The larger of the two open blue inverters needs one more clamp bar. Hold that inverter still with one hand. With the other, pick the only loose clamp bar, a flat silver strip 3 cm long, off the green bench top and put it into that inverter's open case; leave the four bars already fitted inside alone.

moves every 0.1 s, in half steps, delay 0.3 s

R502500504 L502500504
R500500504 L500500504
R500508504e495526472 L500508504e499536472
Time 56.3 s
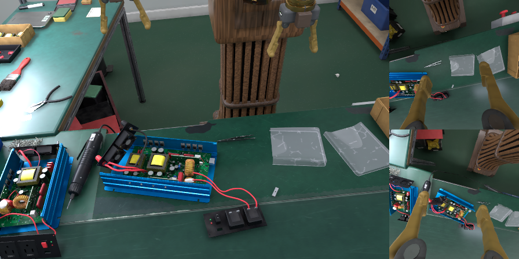C546 R452604445500600502600499507100e504518494 L562623434500600500600500507100e603527488

R500522504e495540472 L500520504e500548474
R499536503e495554472 L500536504e500562474
R499548503e494566470 L499548503e499574472
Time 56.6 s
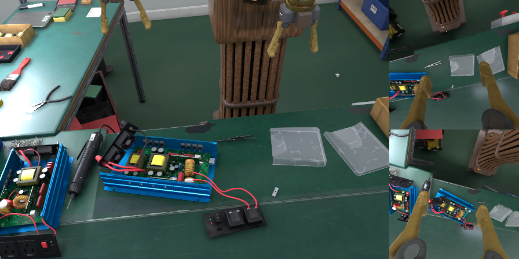C546 R452604445500600502600499507100e504518494 L562623434500600500600500507100e603527488

R499560503e493572468 L499560503e497582471
R499568503e493576468 L499568503e496586469
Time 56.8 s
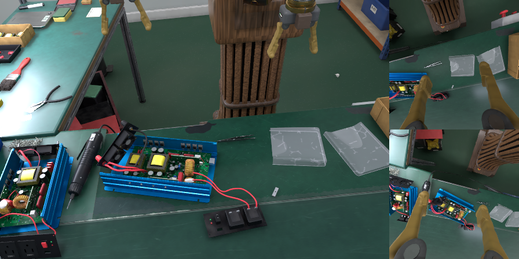C546 R453605445500600502600500507100e504519494 L562624434500600500600500507100e603528488

R500566504e493576468 L500566504e497586471
R500562504e494574470 L500562504e497584473
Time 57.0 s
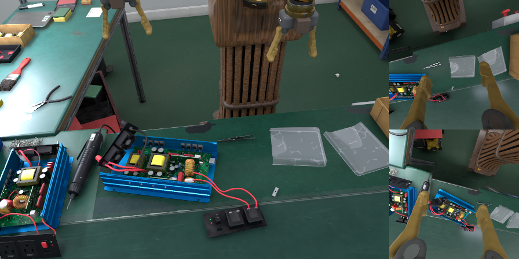C546 R452609445500600502600500507100e504523494 L562628434500600500600500507100e603532488

R500558504e495574472 L502558504e500582474
R500556504e495574472 L502558504e500582474
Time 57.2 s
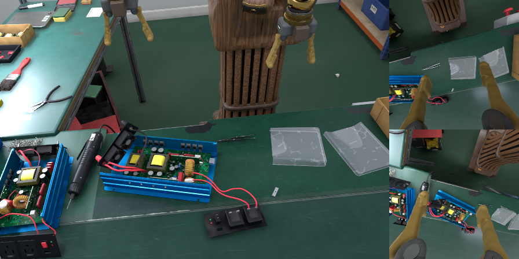C546 R452614445500600502600499507100e504528493 L562633434500600500600500507100e602537488

R499554503e497574473 L501556502e500582474
R499556503e497574473 L499556503e500582474
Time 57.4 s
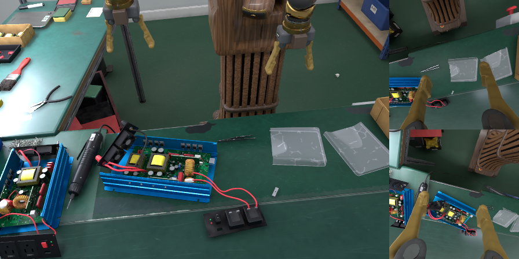C546 R452620445500600502600499507100e504532493 L562639434500600500600500507100e602542488

R501556502e496574474 L499556503e498582475
R499558503e496574474 L500558504e498582475
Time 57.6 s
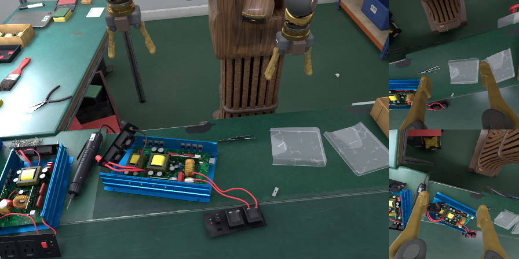C546 R452624445500600502600499507100e504537493 L562643434500600500600500507100e602546488

R499556503e496574474 L500554504e499580477
R500554504e496574474 L500554504e501580476
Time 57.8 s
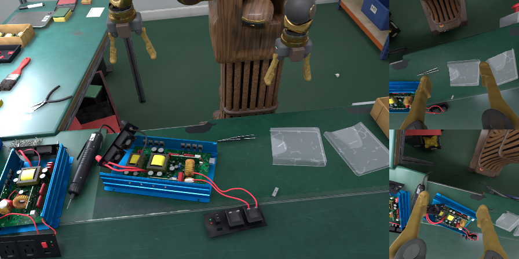C546 R452629445500600502600499507100e504541493 L563648434500600500600500507100e602551488

R500556504e497574473 L499556503e501580476
R502556504e497572473 L499556503e501580476
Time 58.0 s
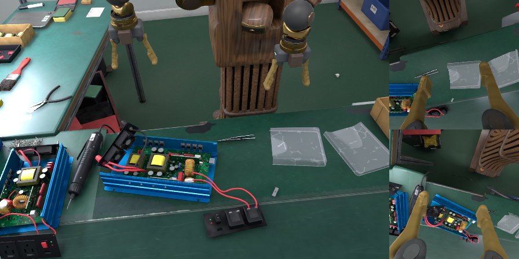C546 R452633445500600502600500507100e504546493 L562652434500600500600500507100e602556488

R501556502e496572474 L501556502e499580477
R499556503e496572474 L501556502e499580477
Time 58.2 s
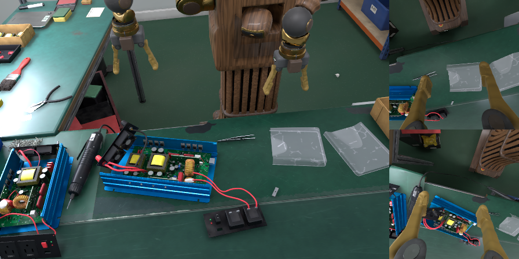C546 R452638445500600502600499507100e504551493 L562657434500600500600500507100e602560488

R499554503e496572474 L502554504e499578477
R499554503e496572476 L500552504e501578476
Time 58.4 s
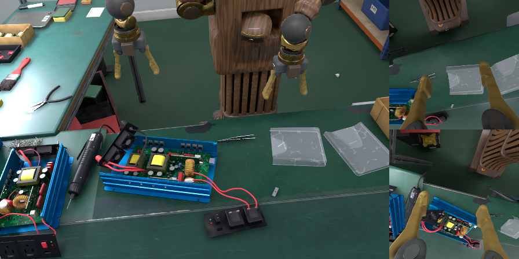C546 R452642445500600502600499507100e504555493 L562661434500600500600500507100e602565487

R499548503e497570477 L500548504e502576480
R500538504e498566479 L499538503e503570481
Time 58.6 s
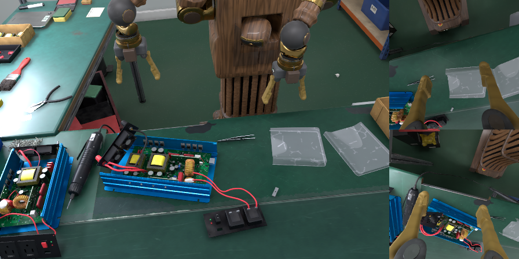C546 R452647445500600502600500507100e504560493 L562666434500600500600500507100e602569487

R500524504e498552479 L499526503e502556480
hold
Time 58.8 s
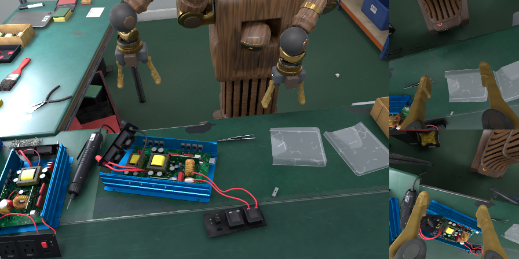C546 R452651445500600502600499507100e504564493 L563670434500600500600500507100e602574487

hold
hold
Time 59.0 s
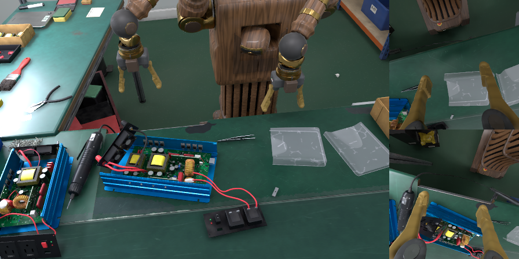C546 R452655445500600502600499507100e504568493 L562674434500600500600500507100e602578488

hold
R525504481496504502460 L497498503501482517460
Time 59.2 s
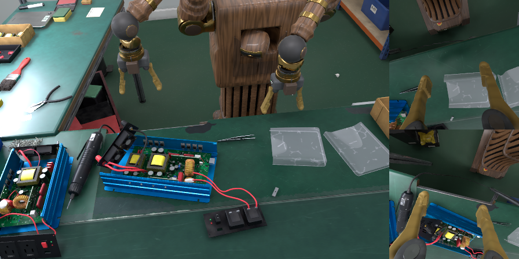C546 R452656445500600502600500507100e504571493 L562675434500600500600500507100e603580488

R552506459491510504460 L491494504502464532460
R582508436488514507460 L489492505504448546460
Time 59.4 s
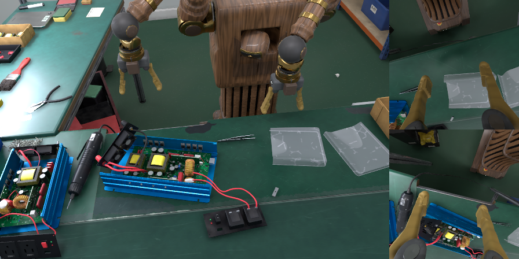C546 R452656445500600502600500507100e504571493 L562675434500600500600500507100e603580488

R599510425484516509460e557530474 L486490504508444551460
R606514417482518509460e542522481 L486490504513442553473
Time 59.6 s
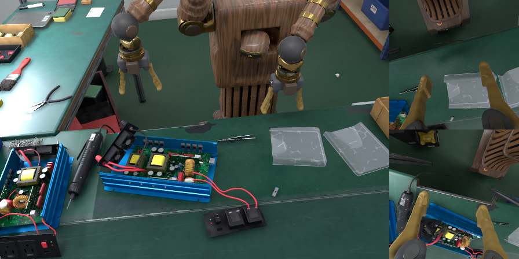C546 R453656444500600502600500506099e504571493 L562676434499600500600501508097e603580488

R609514414482518508473e524516484 L486490504518442555500
R611512413481518506500e515516479 L484490504521444556500
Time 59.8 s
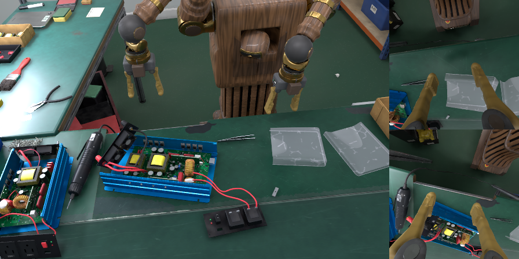C546 R458657440499600499600501503065e509572493 L561675434488599500597512521061e608579488

R613512412481518506500e511520474 L484490504525446555500
R613512412478518505500e510526466 L484490504529448555500
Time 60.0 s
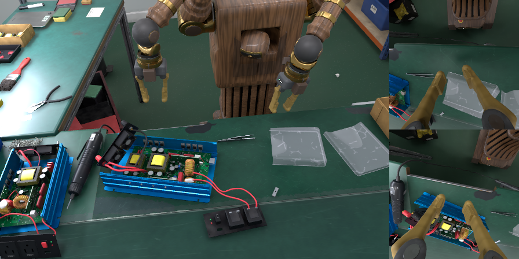C546 R466658433496600495600504498031e514573493 L560674434474597500590524536034e615580488

R613514412478518505500e511532459 L484490502534450555500
R611514413478518505500e512538450 L484490504536452556500
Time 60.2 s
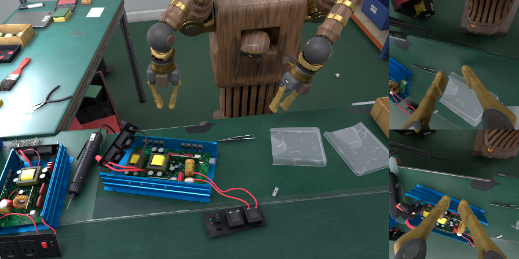C546 R475659426493599491600506493018e515573494 L559674434460591500579535551034e622581487

R611516413478518505500e515544442 L486492504540456555500
R611516413480518504500e516550435 L486492504543458556500
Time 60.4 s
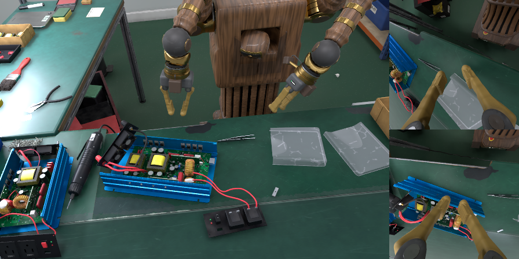C546 R483661419490599486599508488018e517574493 L558673435447585499565541564034e630584485

R606516417479518502500e517556432 L486494504546462554500
R581512438484514502500e512550441 L488496503549466555500
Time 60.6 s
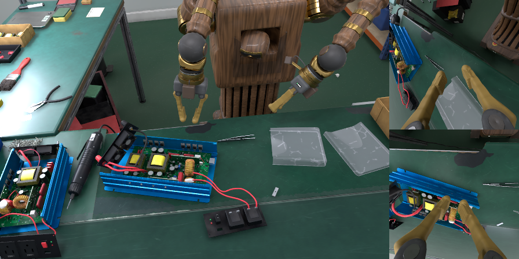C546 R492662412488598481598509482018e518576492 L556673435435576499549543576034e638589483

R546508466489508500500e507540454 L490496502547470552500
R519502488 L493496503536480539500
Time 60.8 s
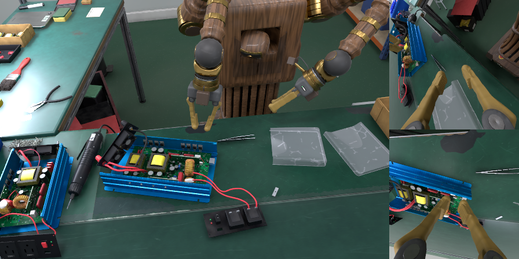C546 R501663405485596477597509477018e520578489 L555672435424565499533540585034e645596482

hold
hold
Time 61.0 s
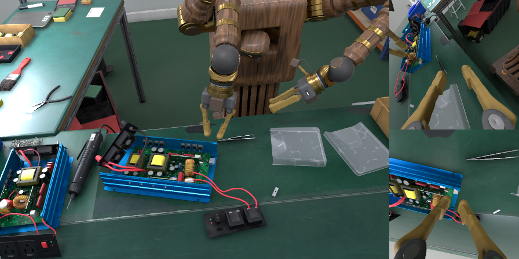C546 R508664399483595473596509472018e522580487 L554672435416554499519532593034e652604480

hold
hold
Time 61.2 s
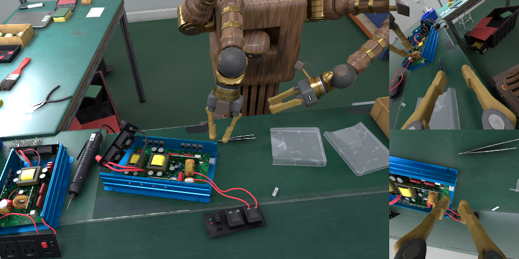C546 R511665397483594472595509471018e522581486 L553672435410543498509523597034e657612479

hold
hold
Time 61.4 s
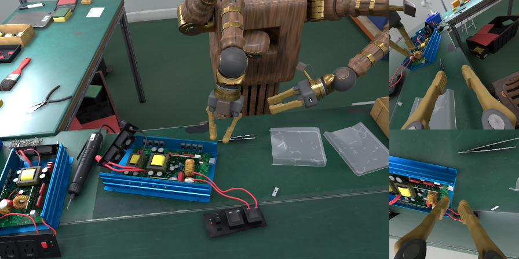C546 R511665397483594471595508471018e522581486 L553672435408539498506520598034e658615479

hold
R500496506 L500498506
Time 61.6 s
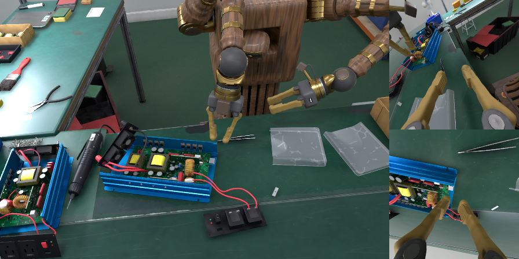C546 R511665397483594471595508471018e522581486 L553671435408539498506520598034e658615479

R499496507 L499498507
hold
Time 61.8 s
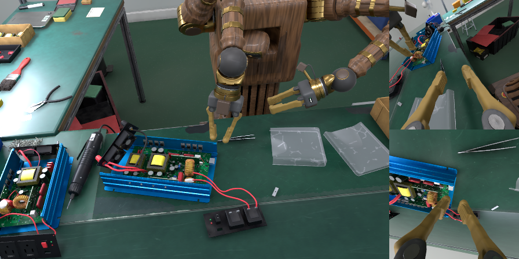C546 R511665397483594471595508471018e522581486 L553671435408539498506520598034e658615479

hold
hold
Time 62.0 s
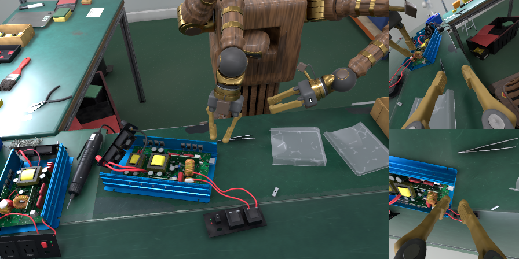C546 R511665397483594471595508471018e522581486 L553671435408539498506520598034e658615479

hold
Re471514467
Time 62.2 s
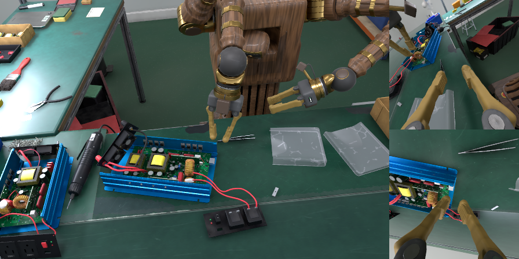C546 R511665397483594471595508471018e522581486 L553671435408539498506520598034e659615479

Re448508463
Re427506459
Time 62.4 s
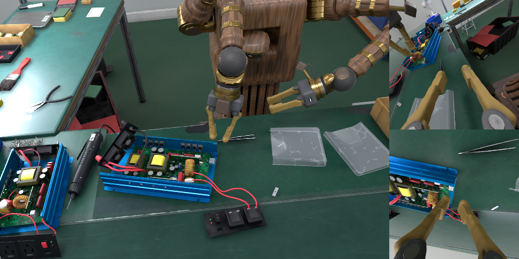C546 R511665397483594471595508471018e522581486 L553671435408539498506520598034e659615479

Re417508456
Re414512455
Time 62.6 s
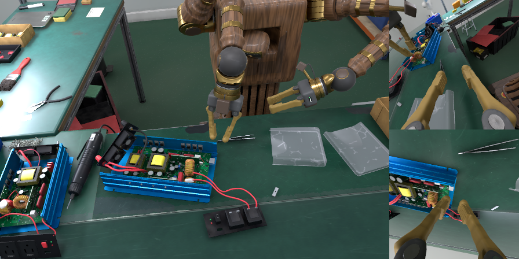C546 R511665397483594471595508471018e522581486 L553671435408539498506520598034e659615479

Re414518454
Re413524452
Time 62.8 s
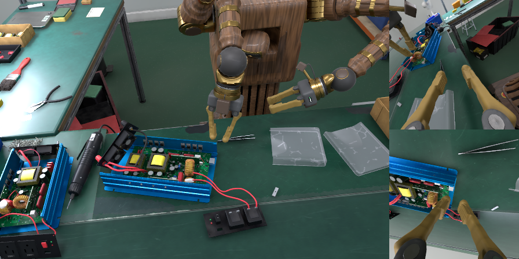C546 R511665397483594472595508471018e517579485 L553671435408539498506520598034e659615479

Re412532450
Re411538448
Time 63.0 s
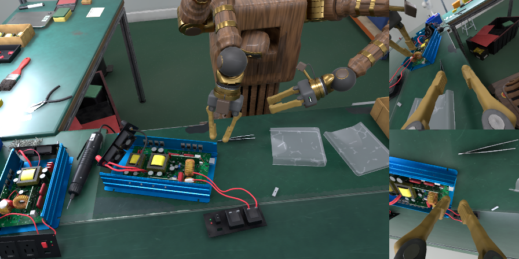C546 R511665397483594472595508471018e510578484 L553671435408539498506520598034e659615479

Re412548445
R499498503e414556445
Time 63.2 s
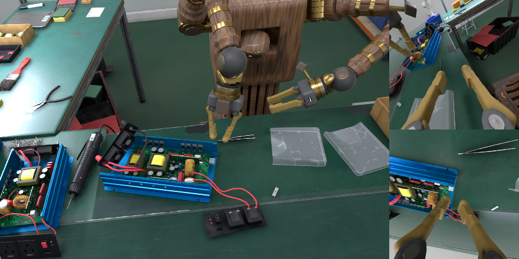C546 R511665397483594472595508471018e503578483 L553671435408539498506520598034e659615479

Re416564444
Re420572442
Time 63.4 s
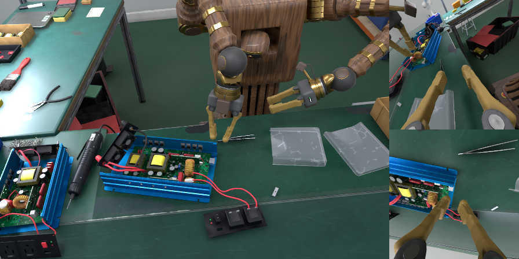C546 R511665397483594472595508471018e496579481 L553671435408539498506520598034e659615479

Re426580442
R498498501e433586443
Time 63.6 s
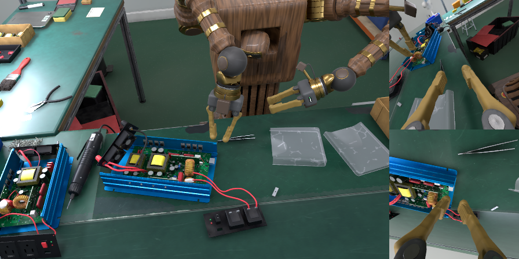C546 R511665397483594472595508471018e489581479 L553671435408539498506520598034e659615479

R517500484494504500500e476580441
R543504463490508502500e533568439
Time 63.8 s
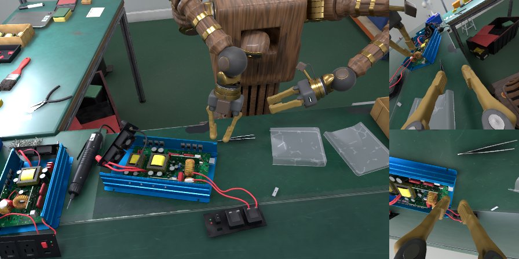C546 R511665397483594472595508471018e482584476 L553671435408539498506520598034e659615479

R572510440484514504500e591560437
R595516426480516504500e628564434
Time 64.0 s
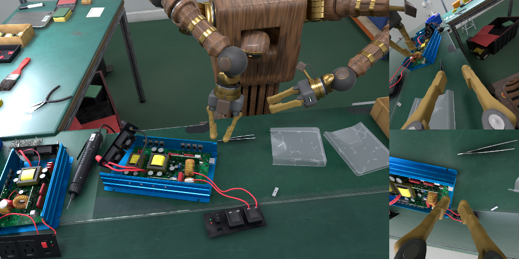C546 R511665397483594472595508471018e475589473 L553671435408539498506520598034e659615479

R606522417476518504500
R611526413474518504500
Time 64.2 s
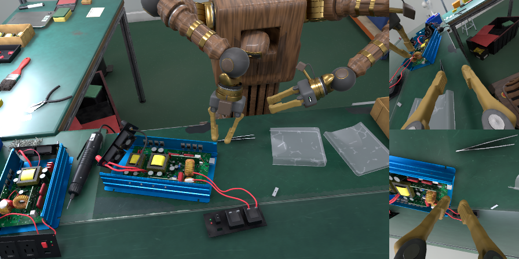C546 R513665395483594470595508469018e474593470 L553671435408539498506520598034e659615479

R611534417474518504500
R604542422473516503500
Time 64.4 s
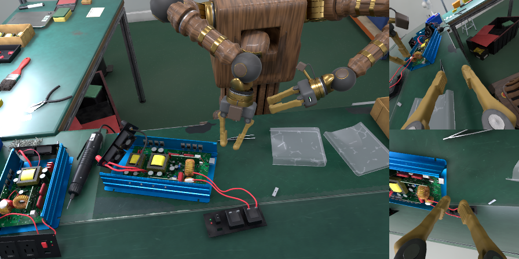C546 R520666389480592467593508465018e481596466 L553671435408539498506520598034e659615479

R591550437475514502500e641640470
R575556452477512501500e625646478
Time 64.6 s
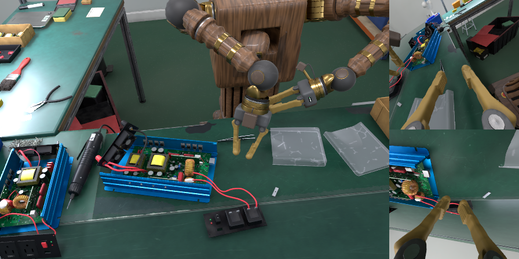C546 R528668382477590463591507459018e492600462 L553671435408539498506520598034e659615479

R551548472483508501500
hold
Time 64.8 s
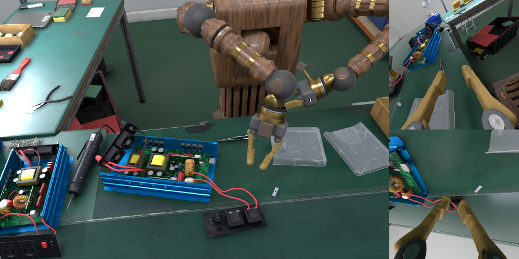C546 R536671375474587458589505454018e504607460 L553671435408539498506520598034e659615479

R509512501
hold
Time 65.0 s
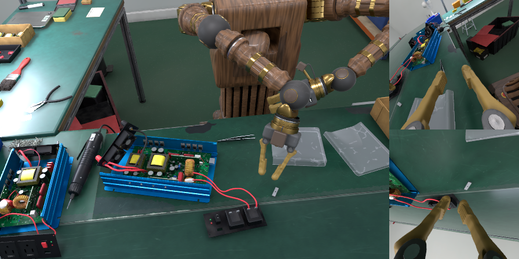C546 R543675370472584454587503451018e513615458 L553671435408539498506520598034e659615479

hold
hold
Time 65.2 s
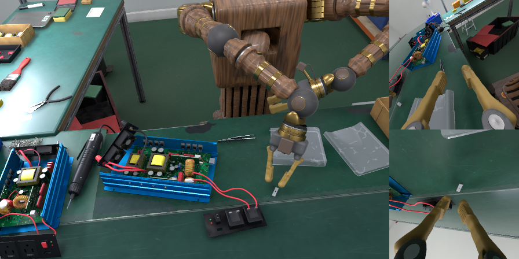C546 R546679368470583452586501449018e517621457 L553671435408539498506520598034e659615479

R498516510496500502492
R497534508496498502500
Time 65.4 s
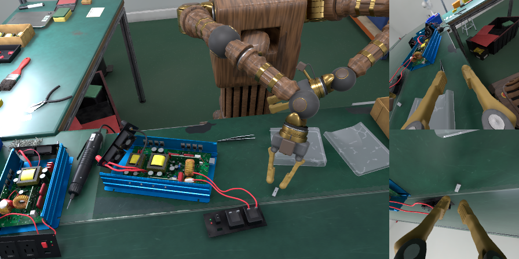C546 R546680367470582451586501449018e518622458 L553671435408539498506520598034e659615479

R499546507496498502500
R497546508496498500500
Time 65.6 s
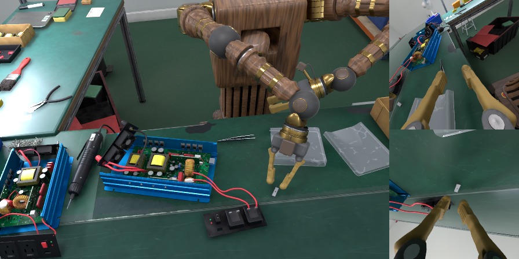C546 R546680367471582451586501449018e518622458 L553671435408539498506520598034e659615479

R498538510
R496532512
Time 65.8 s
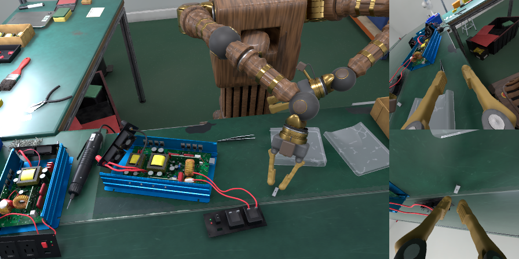C546 R547682367470582451586501449010e518623457 L553671435408539498506520598034e659615479

hold
R496512510
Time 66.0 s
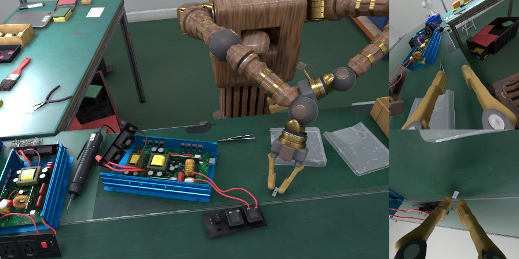C546 R547686366470581450586500449010e519625457 L553671435408539498506520598034e659615479

hold
hold
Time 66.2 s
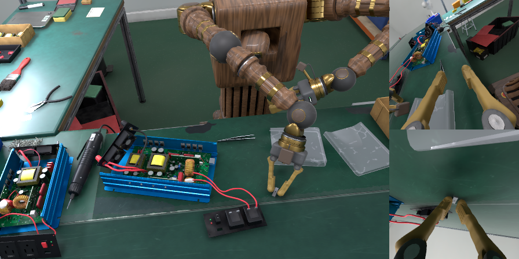C546 R547688366470581449586500450010e519625457 L553671435408539498506520598034e659615479

hold
R496510510502500499496
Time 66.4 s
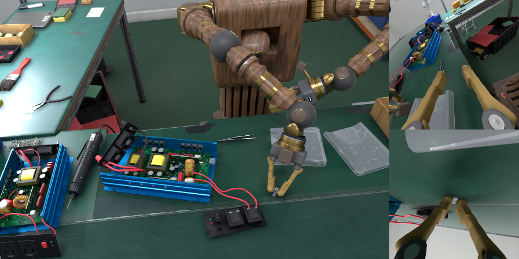C546 R547688366470580448586499450010e518625457 L553671436408539498506520598034e659615479

hold
hold
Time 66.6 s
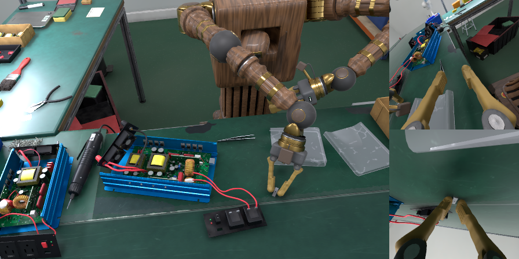C546 R547688366470580448586499450010e519625457 L553671436408539498506520598034e659615479

R498508512500498500500
hold
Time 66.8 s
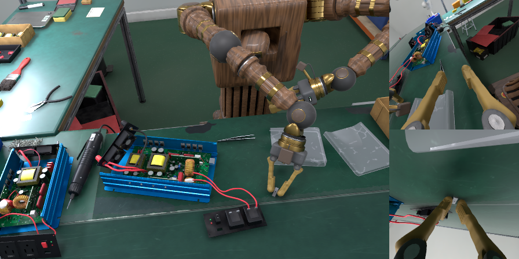C546 R547688367470580449586500449008e519625457 L553671436408539498506520598034e659615479

hold
hold
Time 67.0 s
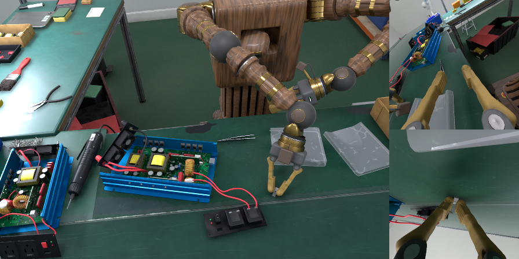C546 R546688367470581449586500449006e519626457 L553671435408539498506520598034e659615479

hold
R492508518509496496500
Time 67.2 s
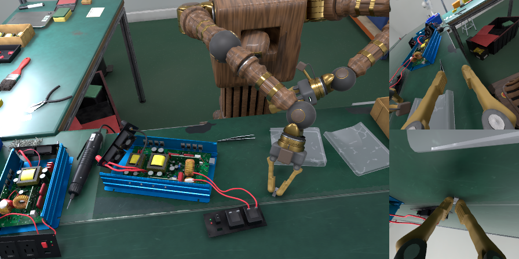C546 R546688367470580449586500450006e518625457 L553671435408539498506520598034e659615479

R488506529520492490500
R482508540531488485500
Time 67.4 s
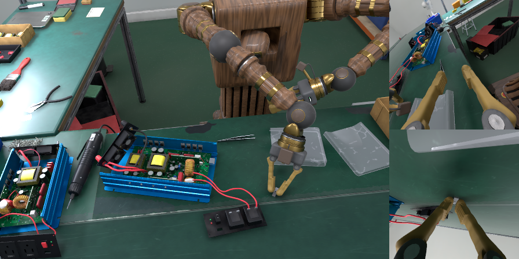C546 R546688367470580448586500450006e518625457 L553671435408539498506520598034e659615479

R477510549537484485500
R475512554541482483500
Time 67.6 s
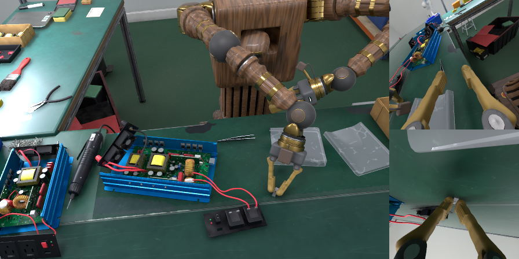C546 R546688367471581449587500450006e518625457 L553671435408539498506520598034e659615479

R475512554543480482500
R478512550539484484500
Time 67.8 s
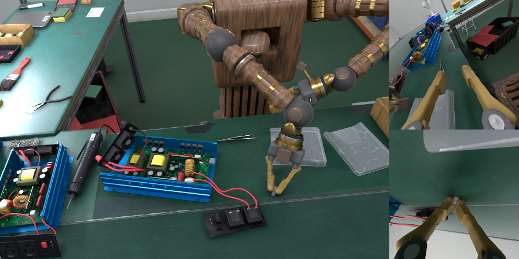C546 R546688368475585453588500452003e515623456 L553671435408539498506520598034e659615479

R481512538526488489500
R487510527
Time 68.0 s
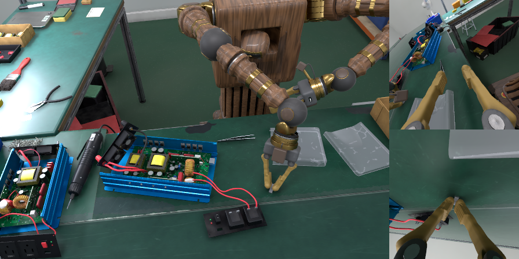C546 R544688371481590461590500457003e511622455 L553671435408539498506520598034e659615479

hold
hold
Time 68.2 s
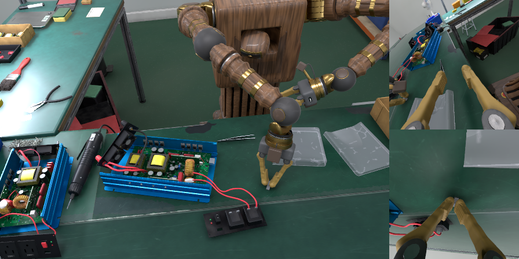C546 R543688374487594470592500461003e507621455 L553671435408539498506520598034e659615479

hold
R497498508500500500500
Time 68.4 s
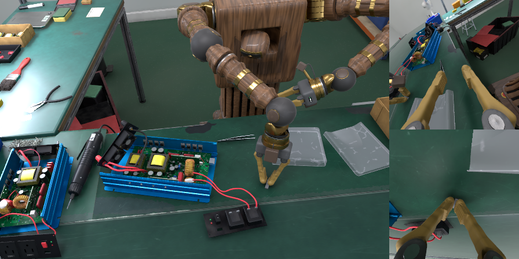C546 R542688376490596474593499463003e505621454 L553671435408539498506520598034e659615479

hold
hold
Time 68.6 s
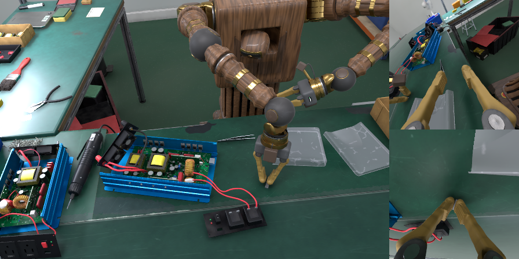C546 R542688376491596474593499464003e504621454 L553671435408539498506520598034e659615479

hold
hold
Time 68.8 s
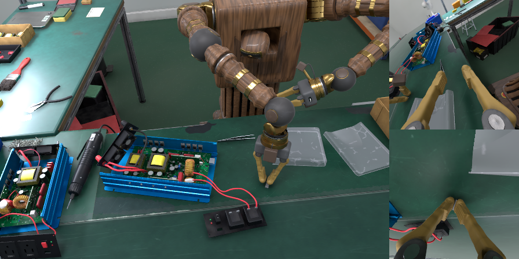C546 R542688376491596475593499464003e504621454 L553671435408539498506520598034e659615479

R497496508498500501513
R497492508
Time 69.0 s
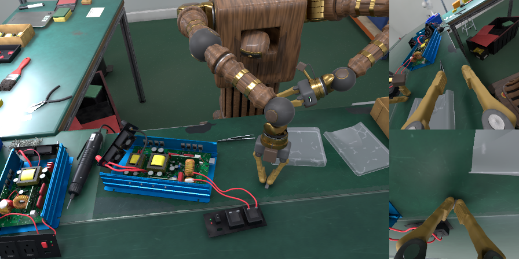C546 R542688376491596475593499463003e504621454 L553671435408539498506520598034e659615479

hold
hold
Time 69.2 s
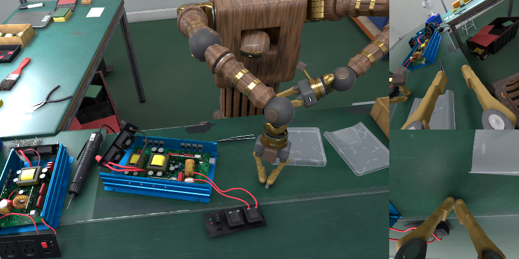C546 R542688376491596475593499463003e504621454 L553671435408539498506520598034e659615479

hold
hold
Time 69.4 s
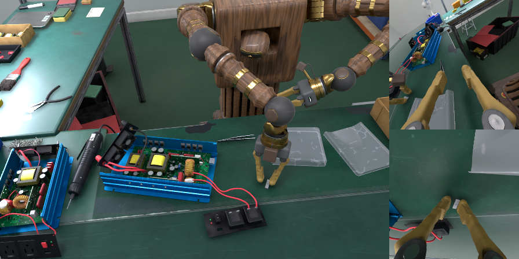C546 R542688376491596474593499464016e504621455 L553671435408539498506520598034e659615479

hold
hold
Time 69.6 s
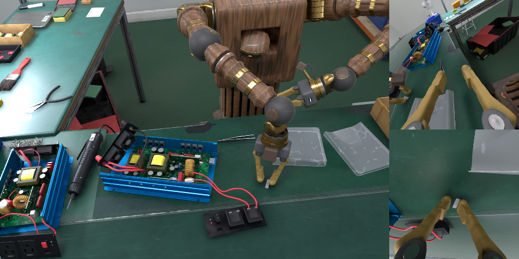C546 R542688376491596474593499463016e504621455 L553671435408539498506520598034e659615479

hold
R501496502503502501495
R502500499506504500500
R503510501506504500500
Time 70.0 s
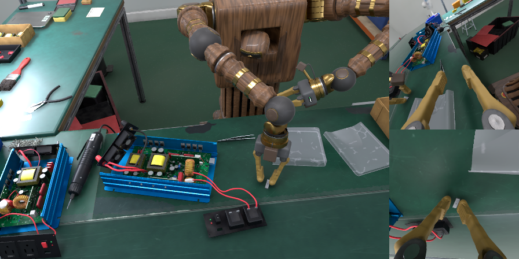C546 R542688376491596474593499463016e504621455 L553671435408539498506520598034e659615479

R499520507
R496520512
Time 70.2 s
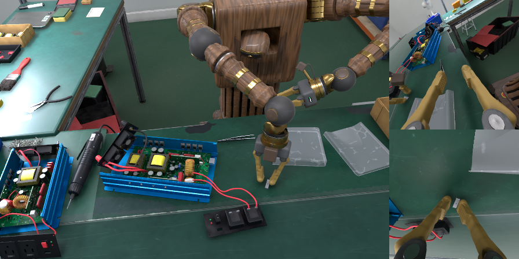C546 R542687376490596474593499463011e505621455 L553671435408539498506520598034e659615479

hold
hold
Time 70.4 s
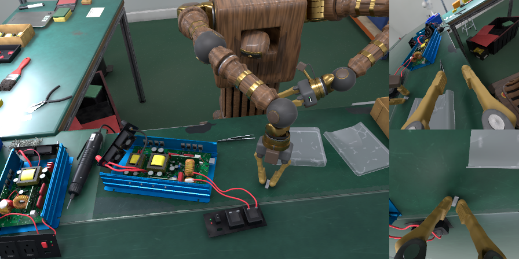C546 R543688374490597477593500462011e508624454 L553671435408539498506520598034e659615479

hold
R495510513500500500496
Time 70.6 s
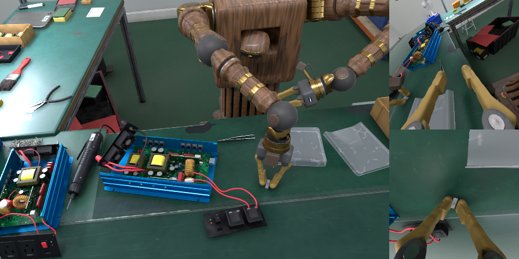C546 R543689374490597477592500462010e509626454 L553671435408539498506520598034e659615479

hold
hold
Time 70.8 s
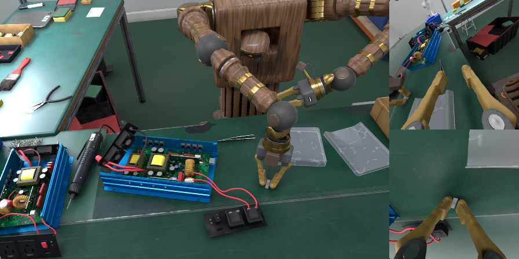C546 R543689374490597477592500462010e509626454 L553671435408539498506520598034e659615479

hold
hold
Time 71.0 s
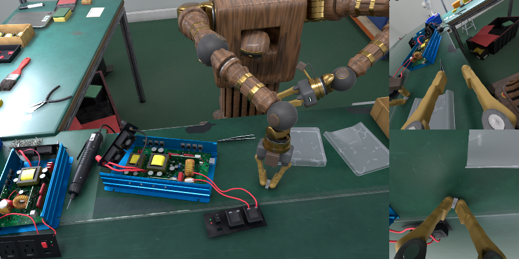C546 R543689374491597477592500462007e509626454 L553671435408539498506520598034e659615479

hold
R485490517
R472470522500502500500 L497500499
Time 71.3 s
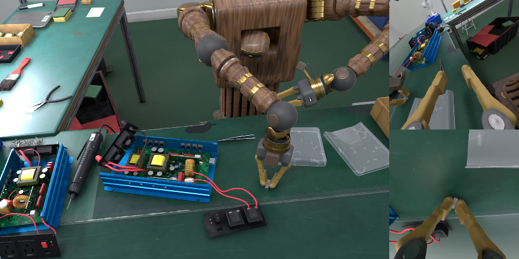C546 R543689374491597477592500461006e509626454 L553671435408539498506520598034e659615479

R445448529502508499500 L480500482503498503500
R420432537501514497500 L456502462505498507500
R396434541503518497500 L430506436508496510500
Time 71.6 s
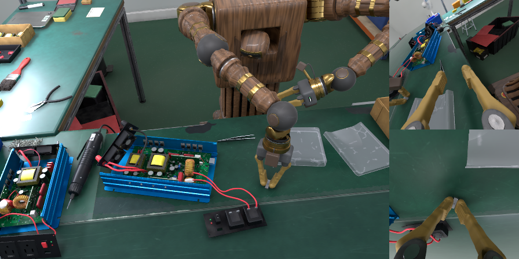C546 R543689374491597477592500462006e509626454 L553671435408539498506520598034e659615479

R379440543505520496500e404464509 L412508417512494512500
R372448542507520497500e408478512 L401510411514494514500
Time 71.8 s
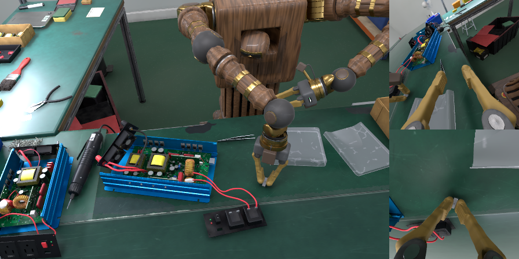C546 R540686376490597478592500461006e505621454 L552671435408538498506519598034e658615478

R371456538507520497500e414490512 L393510410515494515500
R379464533507520497500e428500510 L390510411515494515500
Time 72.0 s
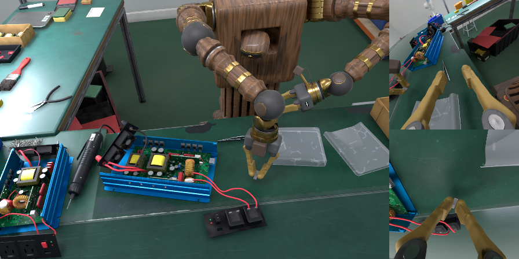C546 R533681378490597478590499457006e497615456 L548672430407536498505517598034e654618475

R388472527506518498500 L386510417513494516500
R403478516506514498500 L388512427510494513500
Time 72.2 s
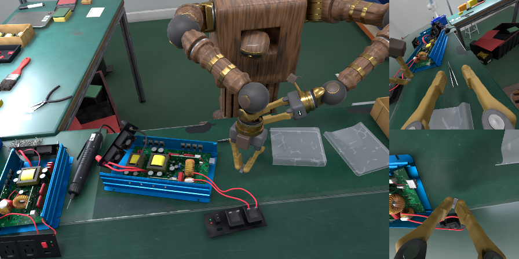C546 R523677381490598480588499452006e487610458 L541673423406533499503514599034e646621469

R419484508504510500500 L391512441
R445488503 L401512459
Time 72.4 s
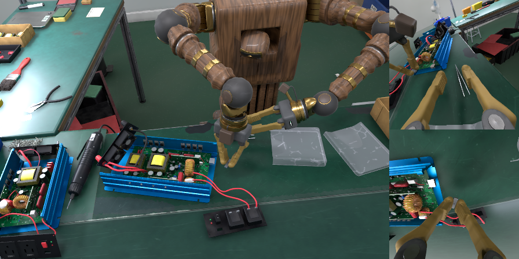C546 R514674383491598483585499447006e479608460 L532674416405530499502510600034e637625465

L411510474
L427508487
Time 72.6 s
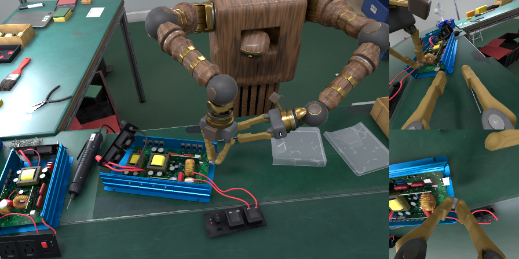C546 R506672385491598484583499444006e473606462 L523675409403526499501506600034e627630461

R496498506500502500500 L445506497
L465502504500498500500
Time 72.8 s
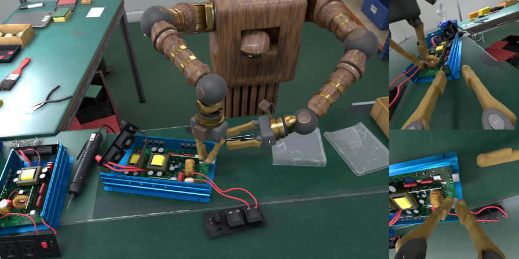C546 R500671384490598486581499442006e471606463 L515676405403525499500505600034e617634460

hold
hold
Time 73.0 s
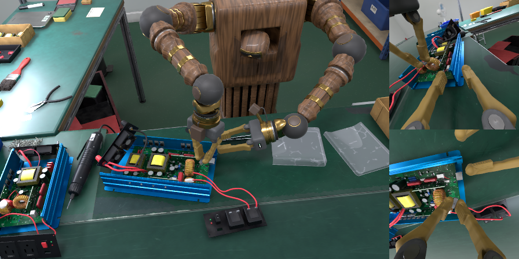C546 R499671384490598486581500442006e470606463 L509677403403524499500505600034e610636459

hold
hold
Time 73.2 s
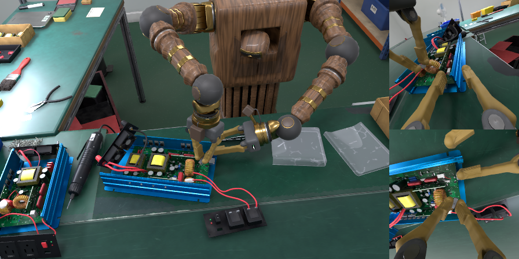C546 R499671384490599486581500441006e470606463 L505677402403524498500505600034e606637460

hold
hold
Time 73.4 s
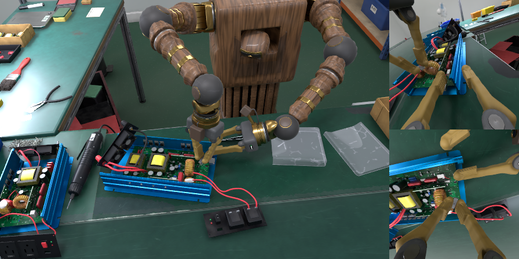C546 R499671384490599486581500441006e470606463 L504677403403524498499505600034e605638460

L504498505
hold
hold
L502500506
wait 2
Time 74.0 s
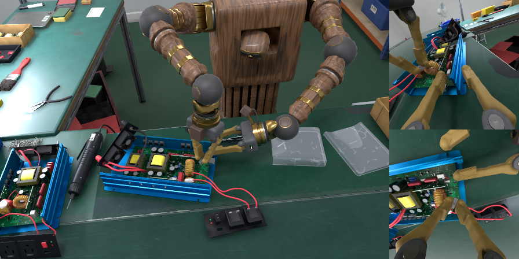C546 R499671384490599486581500441006e470606463 L504677402403524498499505600034e605638460

hold
L502498506500500500466
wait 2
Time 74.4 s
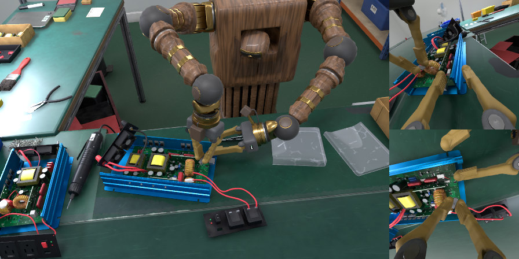C546 R499671384490599486581500441006e470606463 L504678402403524498499505600034e605638460

hold
hold
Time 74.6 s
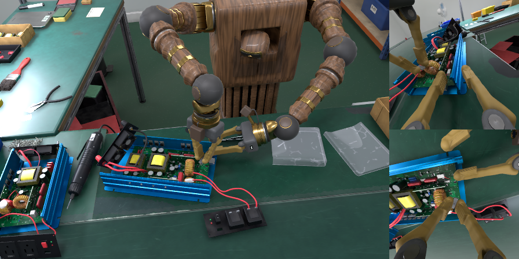C546 R499671384490599486581500441006e470606463 L504678402403524498499505600027e605638460

hold
hold
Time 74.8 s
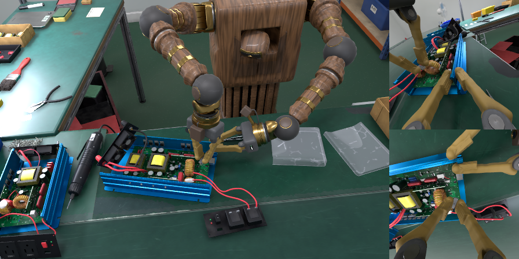C546 R499671384490599486581500441006e470606463 L504678402403525498499505600006e605638460

hold
R500522504
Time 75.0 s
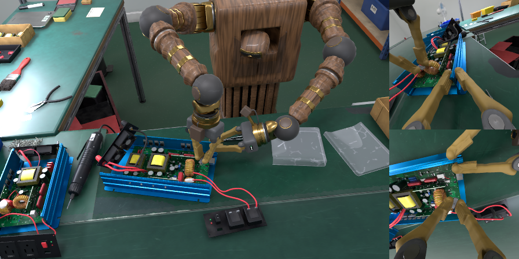C546 R499671384490599486581500441006e470606463 L504678402403525499500504600005e605638460

R500546504
R500562506
R500564506
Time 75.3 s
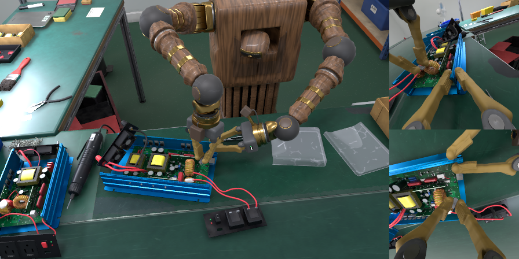C546 R499671384490599486581500441006e470606463 L504678402403525499500504600005e604638460

R500554506
R500544504
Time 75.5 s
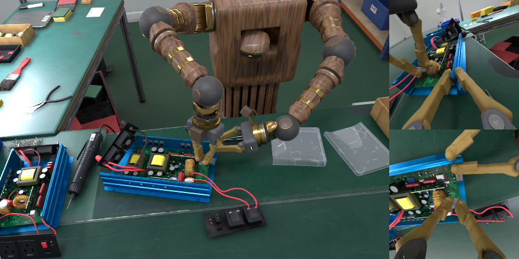C546 R499674384490599486581500441006e470607463 L504678402403525499500504600005e604638460

R500526504
hold
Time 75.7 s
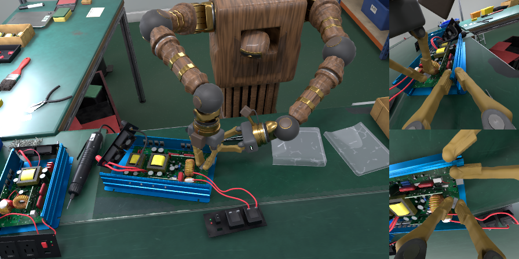C546 R499679384490599486581500441006e470609462 L504678402403525499500504600005e604638460

hold
hold
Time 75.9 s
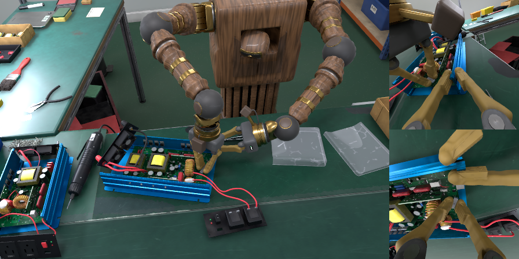C546 R499683384490599486581500441006e470610461 L504678402403525499500504600005e604638460

hold
R500498504499500503505
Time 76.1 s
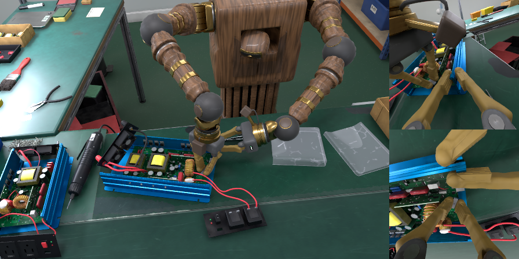C546 R499684384490599486581500441006e470611461 L504678402403525499500504600005e604638460

hold
R500498504
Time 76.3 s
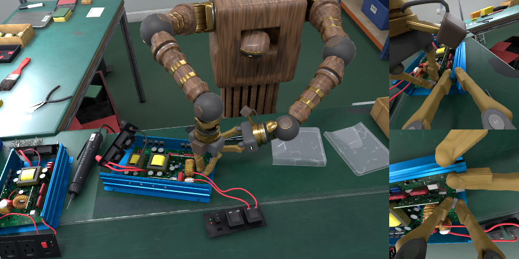C546 R499685384490599486581500441006e470611461 L504678402403525499500504600005e604638460

R500498504500500500500
Re517534482
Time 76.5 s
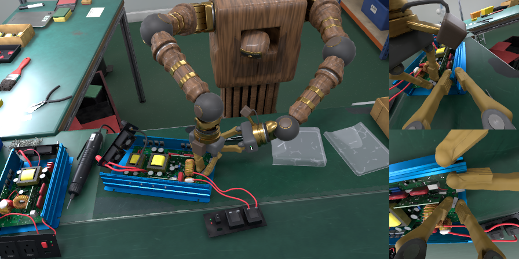C546 R499685384490598486581500441011e470611461 L504678402403525499500504600005e604638460

hold
hold
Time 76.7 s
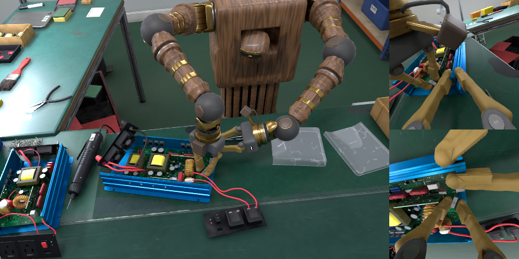C546 R499685384489598486581500441011e470611461 L504678402403525499500504600005e604638460

hold
hold
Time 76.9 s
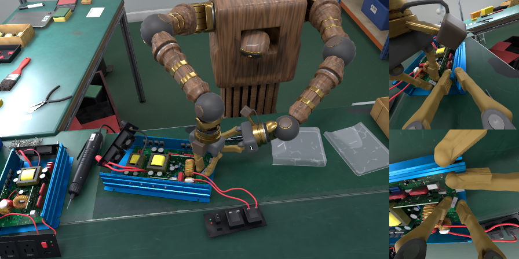C546 R499685384490598486581500441011e470611461 L504678402403525499500504600005e604638460

hold
R499480507 L502498506498498501524
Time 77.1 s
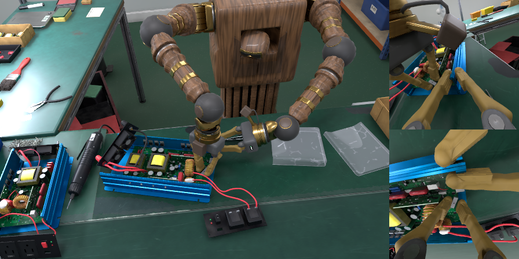C546 R499685384490598486581500441011e470612461 L504678402403525499500504600005e604638460

R499458507
R498430510
R494410511 L508496508
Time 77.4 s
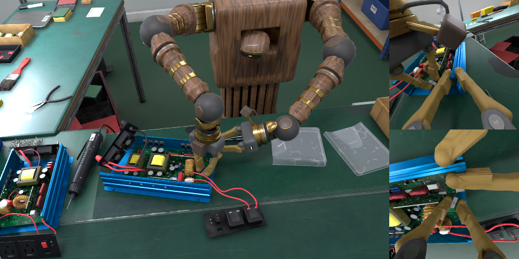C546 R499685384490598486581500441011e470612461 L504678402403525499500504600005e604638460

R492394516 L536494504
R487386521 L570488501
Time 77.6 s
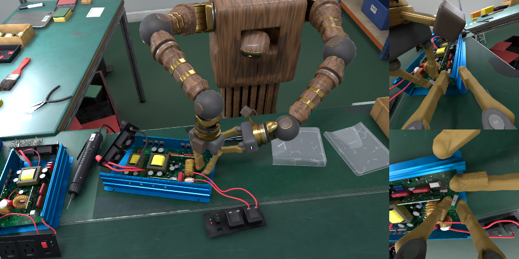C546 R499681385490598486581500441011e470611461 L504678402403525499500505600029e605638460

R487386525e513480505 L603480498
R485392526 L622472502
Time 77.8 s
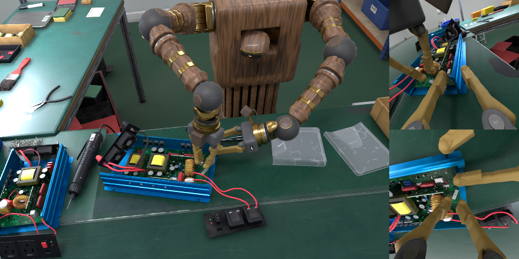C546 R499675385490598486581500441011e469608462 L505678402403524498500505600030e605638460

R485404528 L622464508
R485418526 L613462512
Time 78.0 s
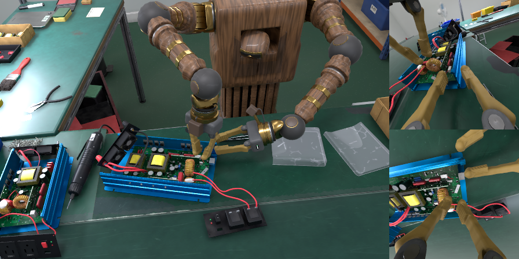C546 R498666386490598486581500441011e469604465 L510677402403524498499505600030e609637459

R489444520 L578470511
R493468514 L545484509
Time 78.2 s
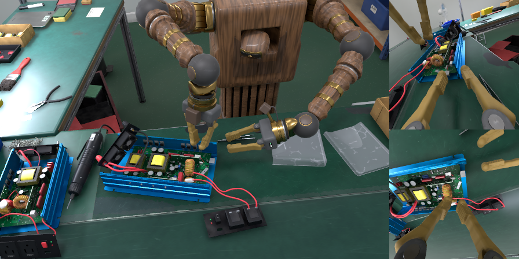C546 R497657388490598486581500441011e468601467 L520675401403524498499505600030e617634460

hold
hold
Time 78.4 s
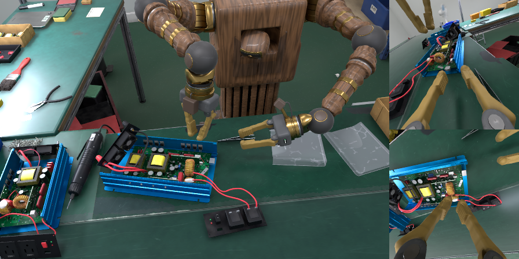C546 R496651390490598486581500441011e467598469 L529672402403524498499505600030e625630461

hold
L500498504
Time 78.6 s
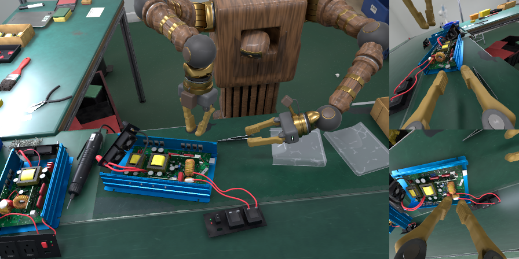C546 R495649390490598486581500441011e467597470 L532671402403524498499505600030e629629462

R500500504
hold
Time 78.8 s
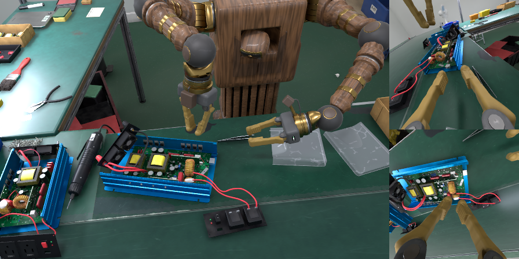C546 R495648390490598486581500441011e467597470 L532671402403524498499505600030e629628462

L500498504
hold
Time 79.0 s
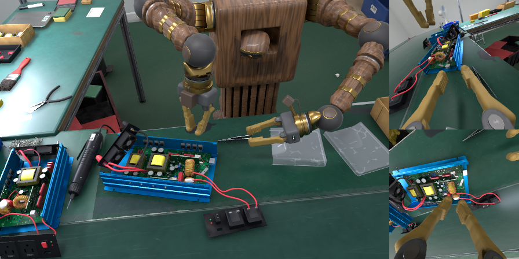C546 R495648390490598486581500441011e467596470 L532671402403524498499505600030e629628462

hold
hold
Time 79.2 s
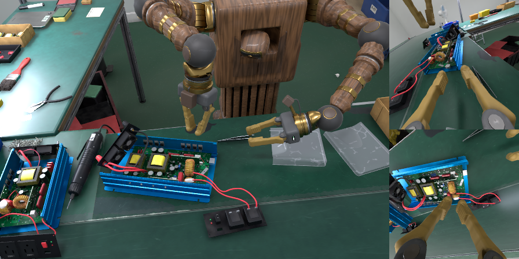C546 R495648390490598486581500441011e467597470 L532671402403524498499505600030e629628462

hold
hold
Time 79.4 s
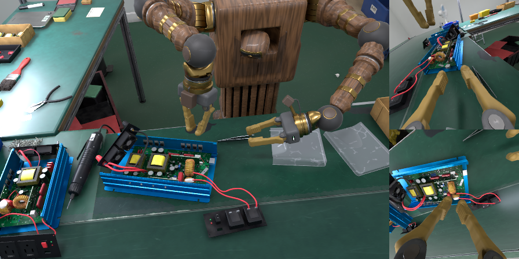C546 R495648390490598486581500441011e467597470 L532671402403524498499505600030e629628462

done
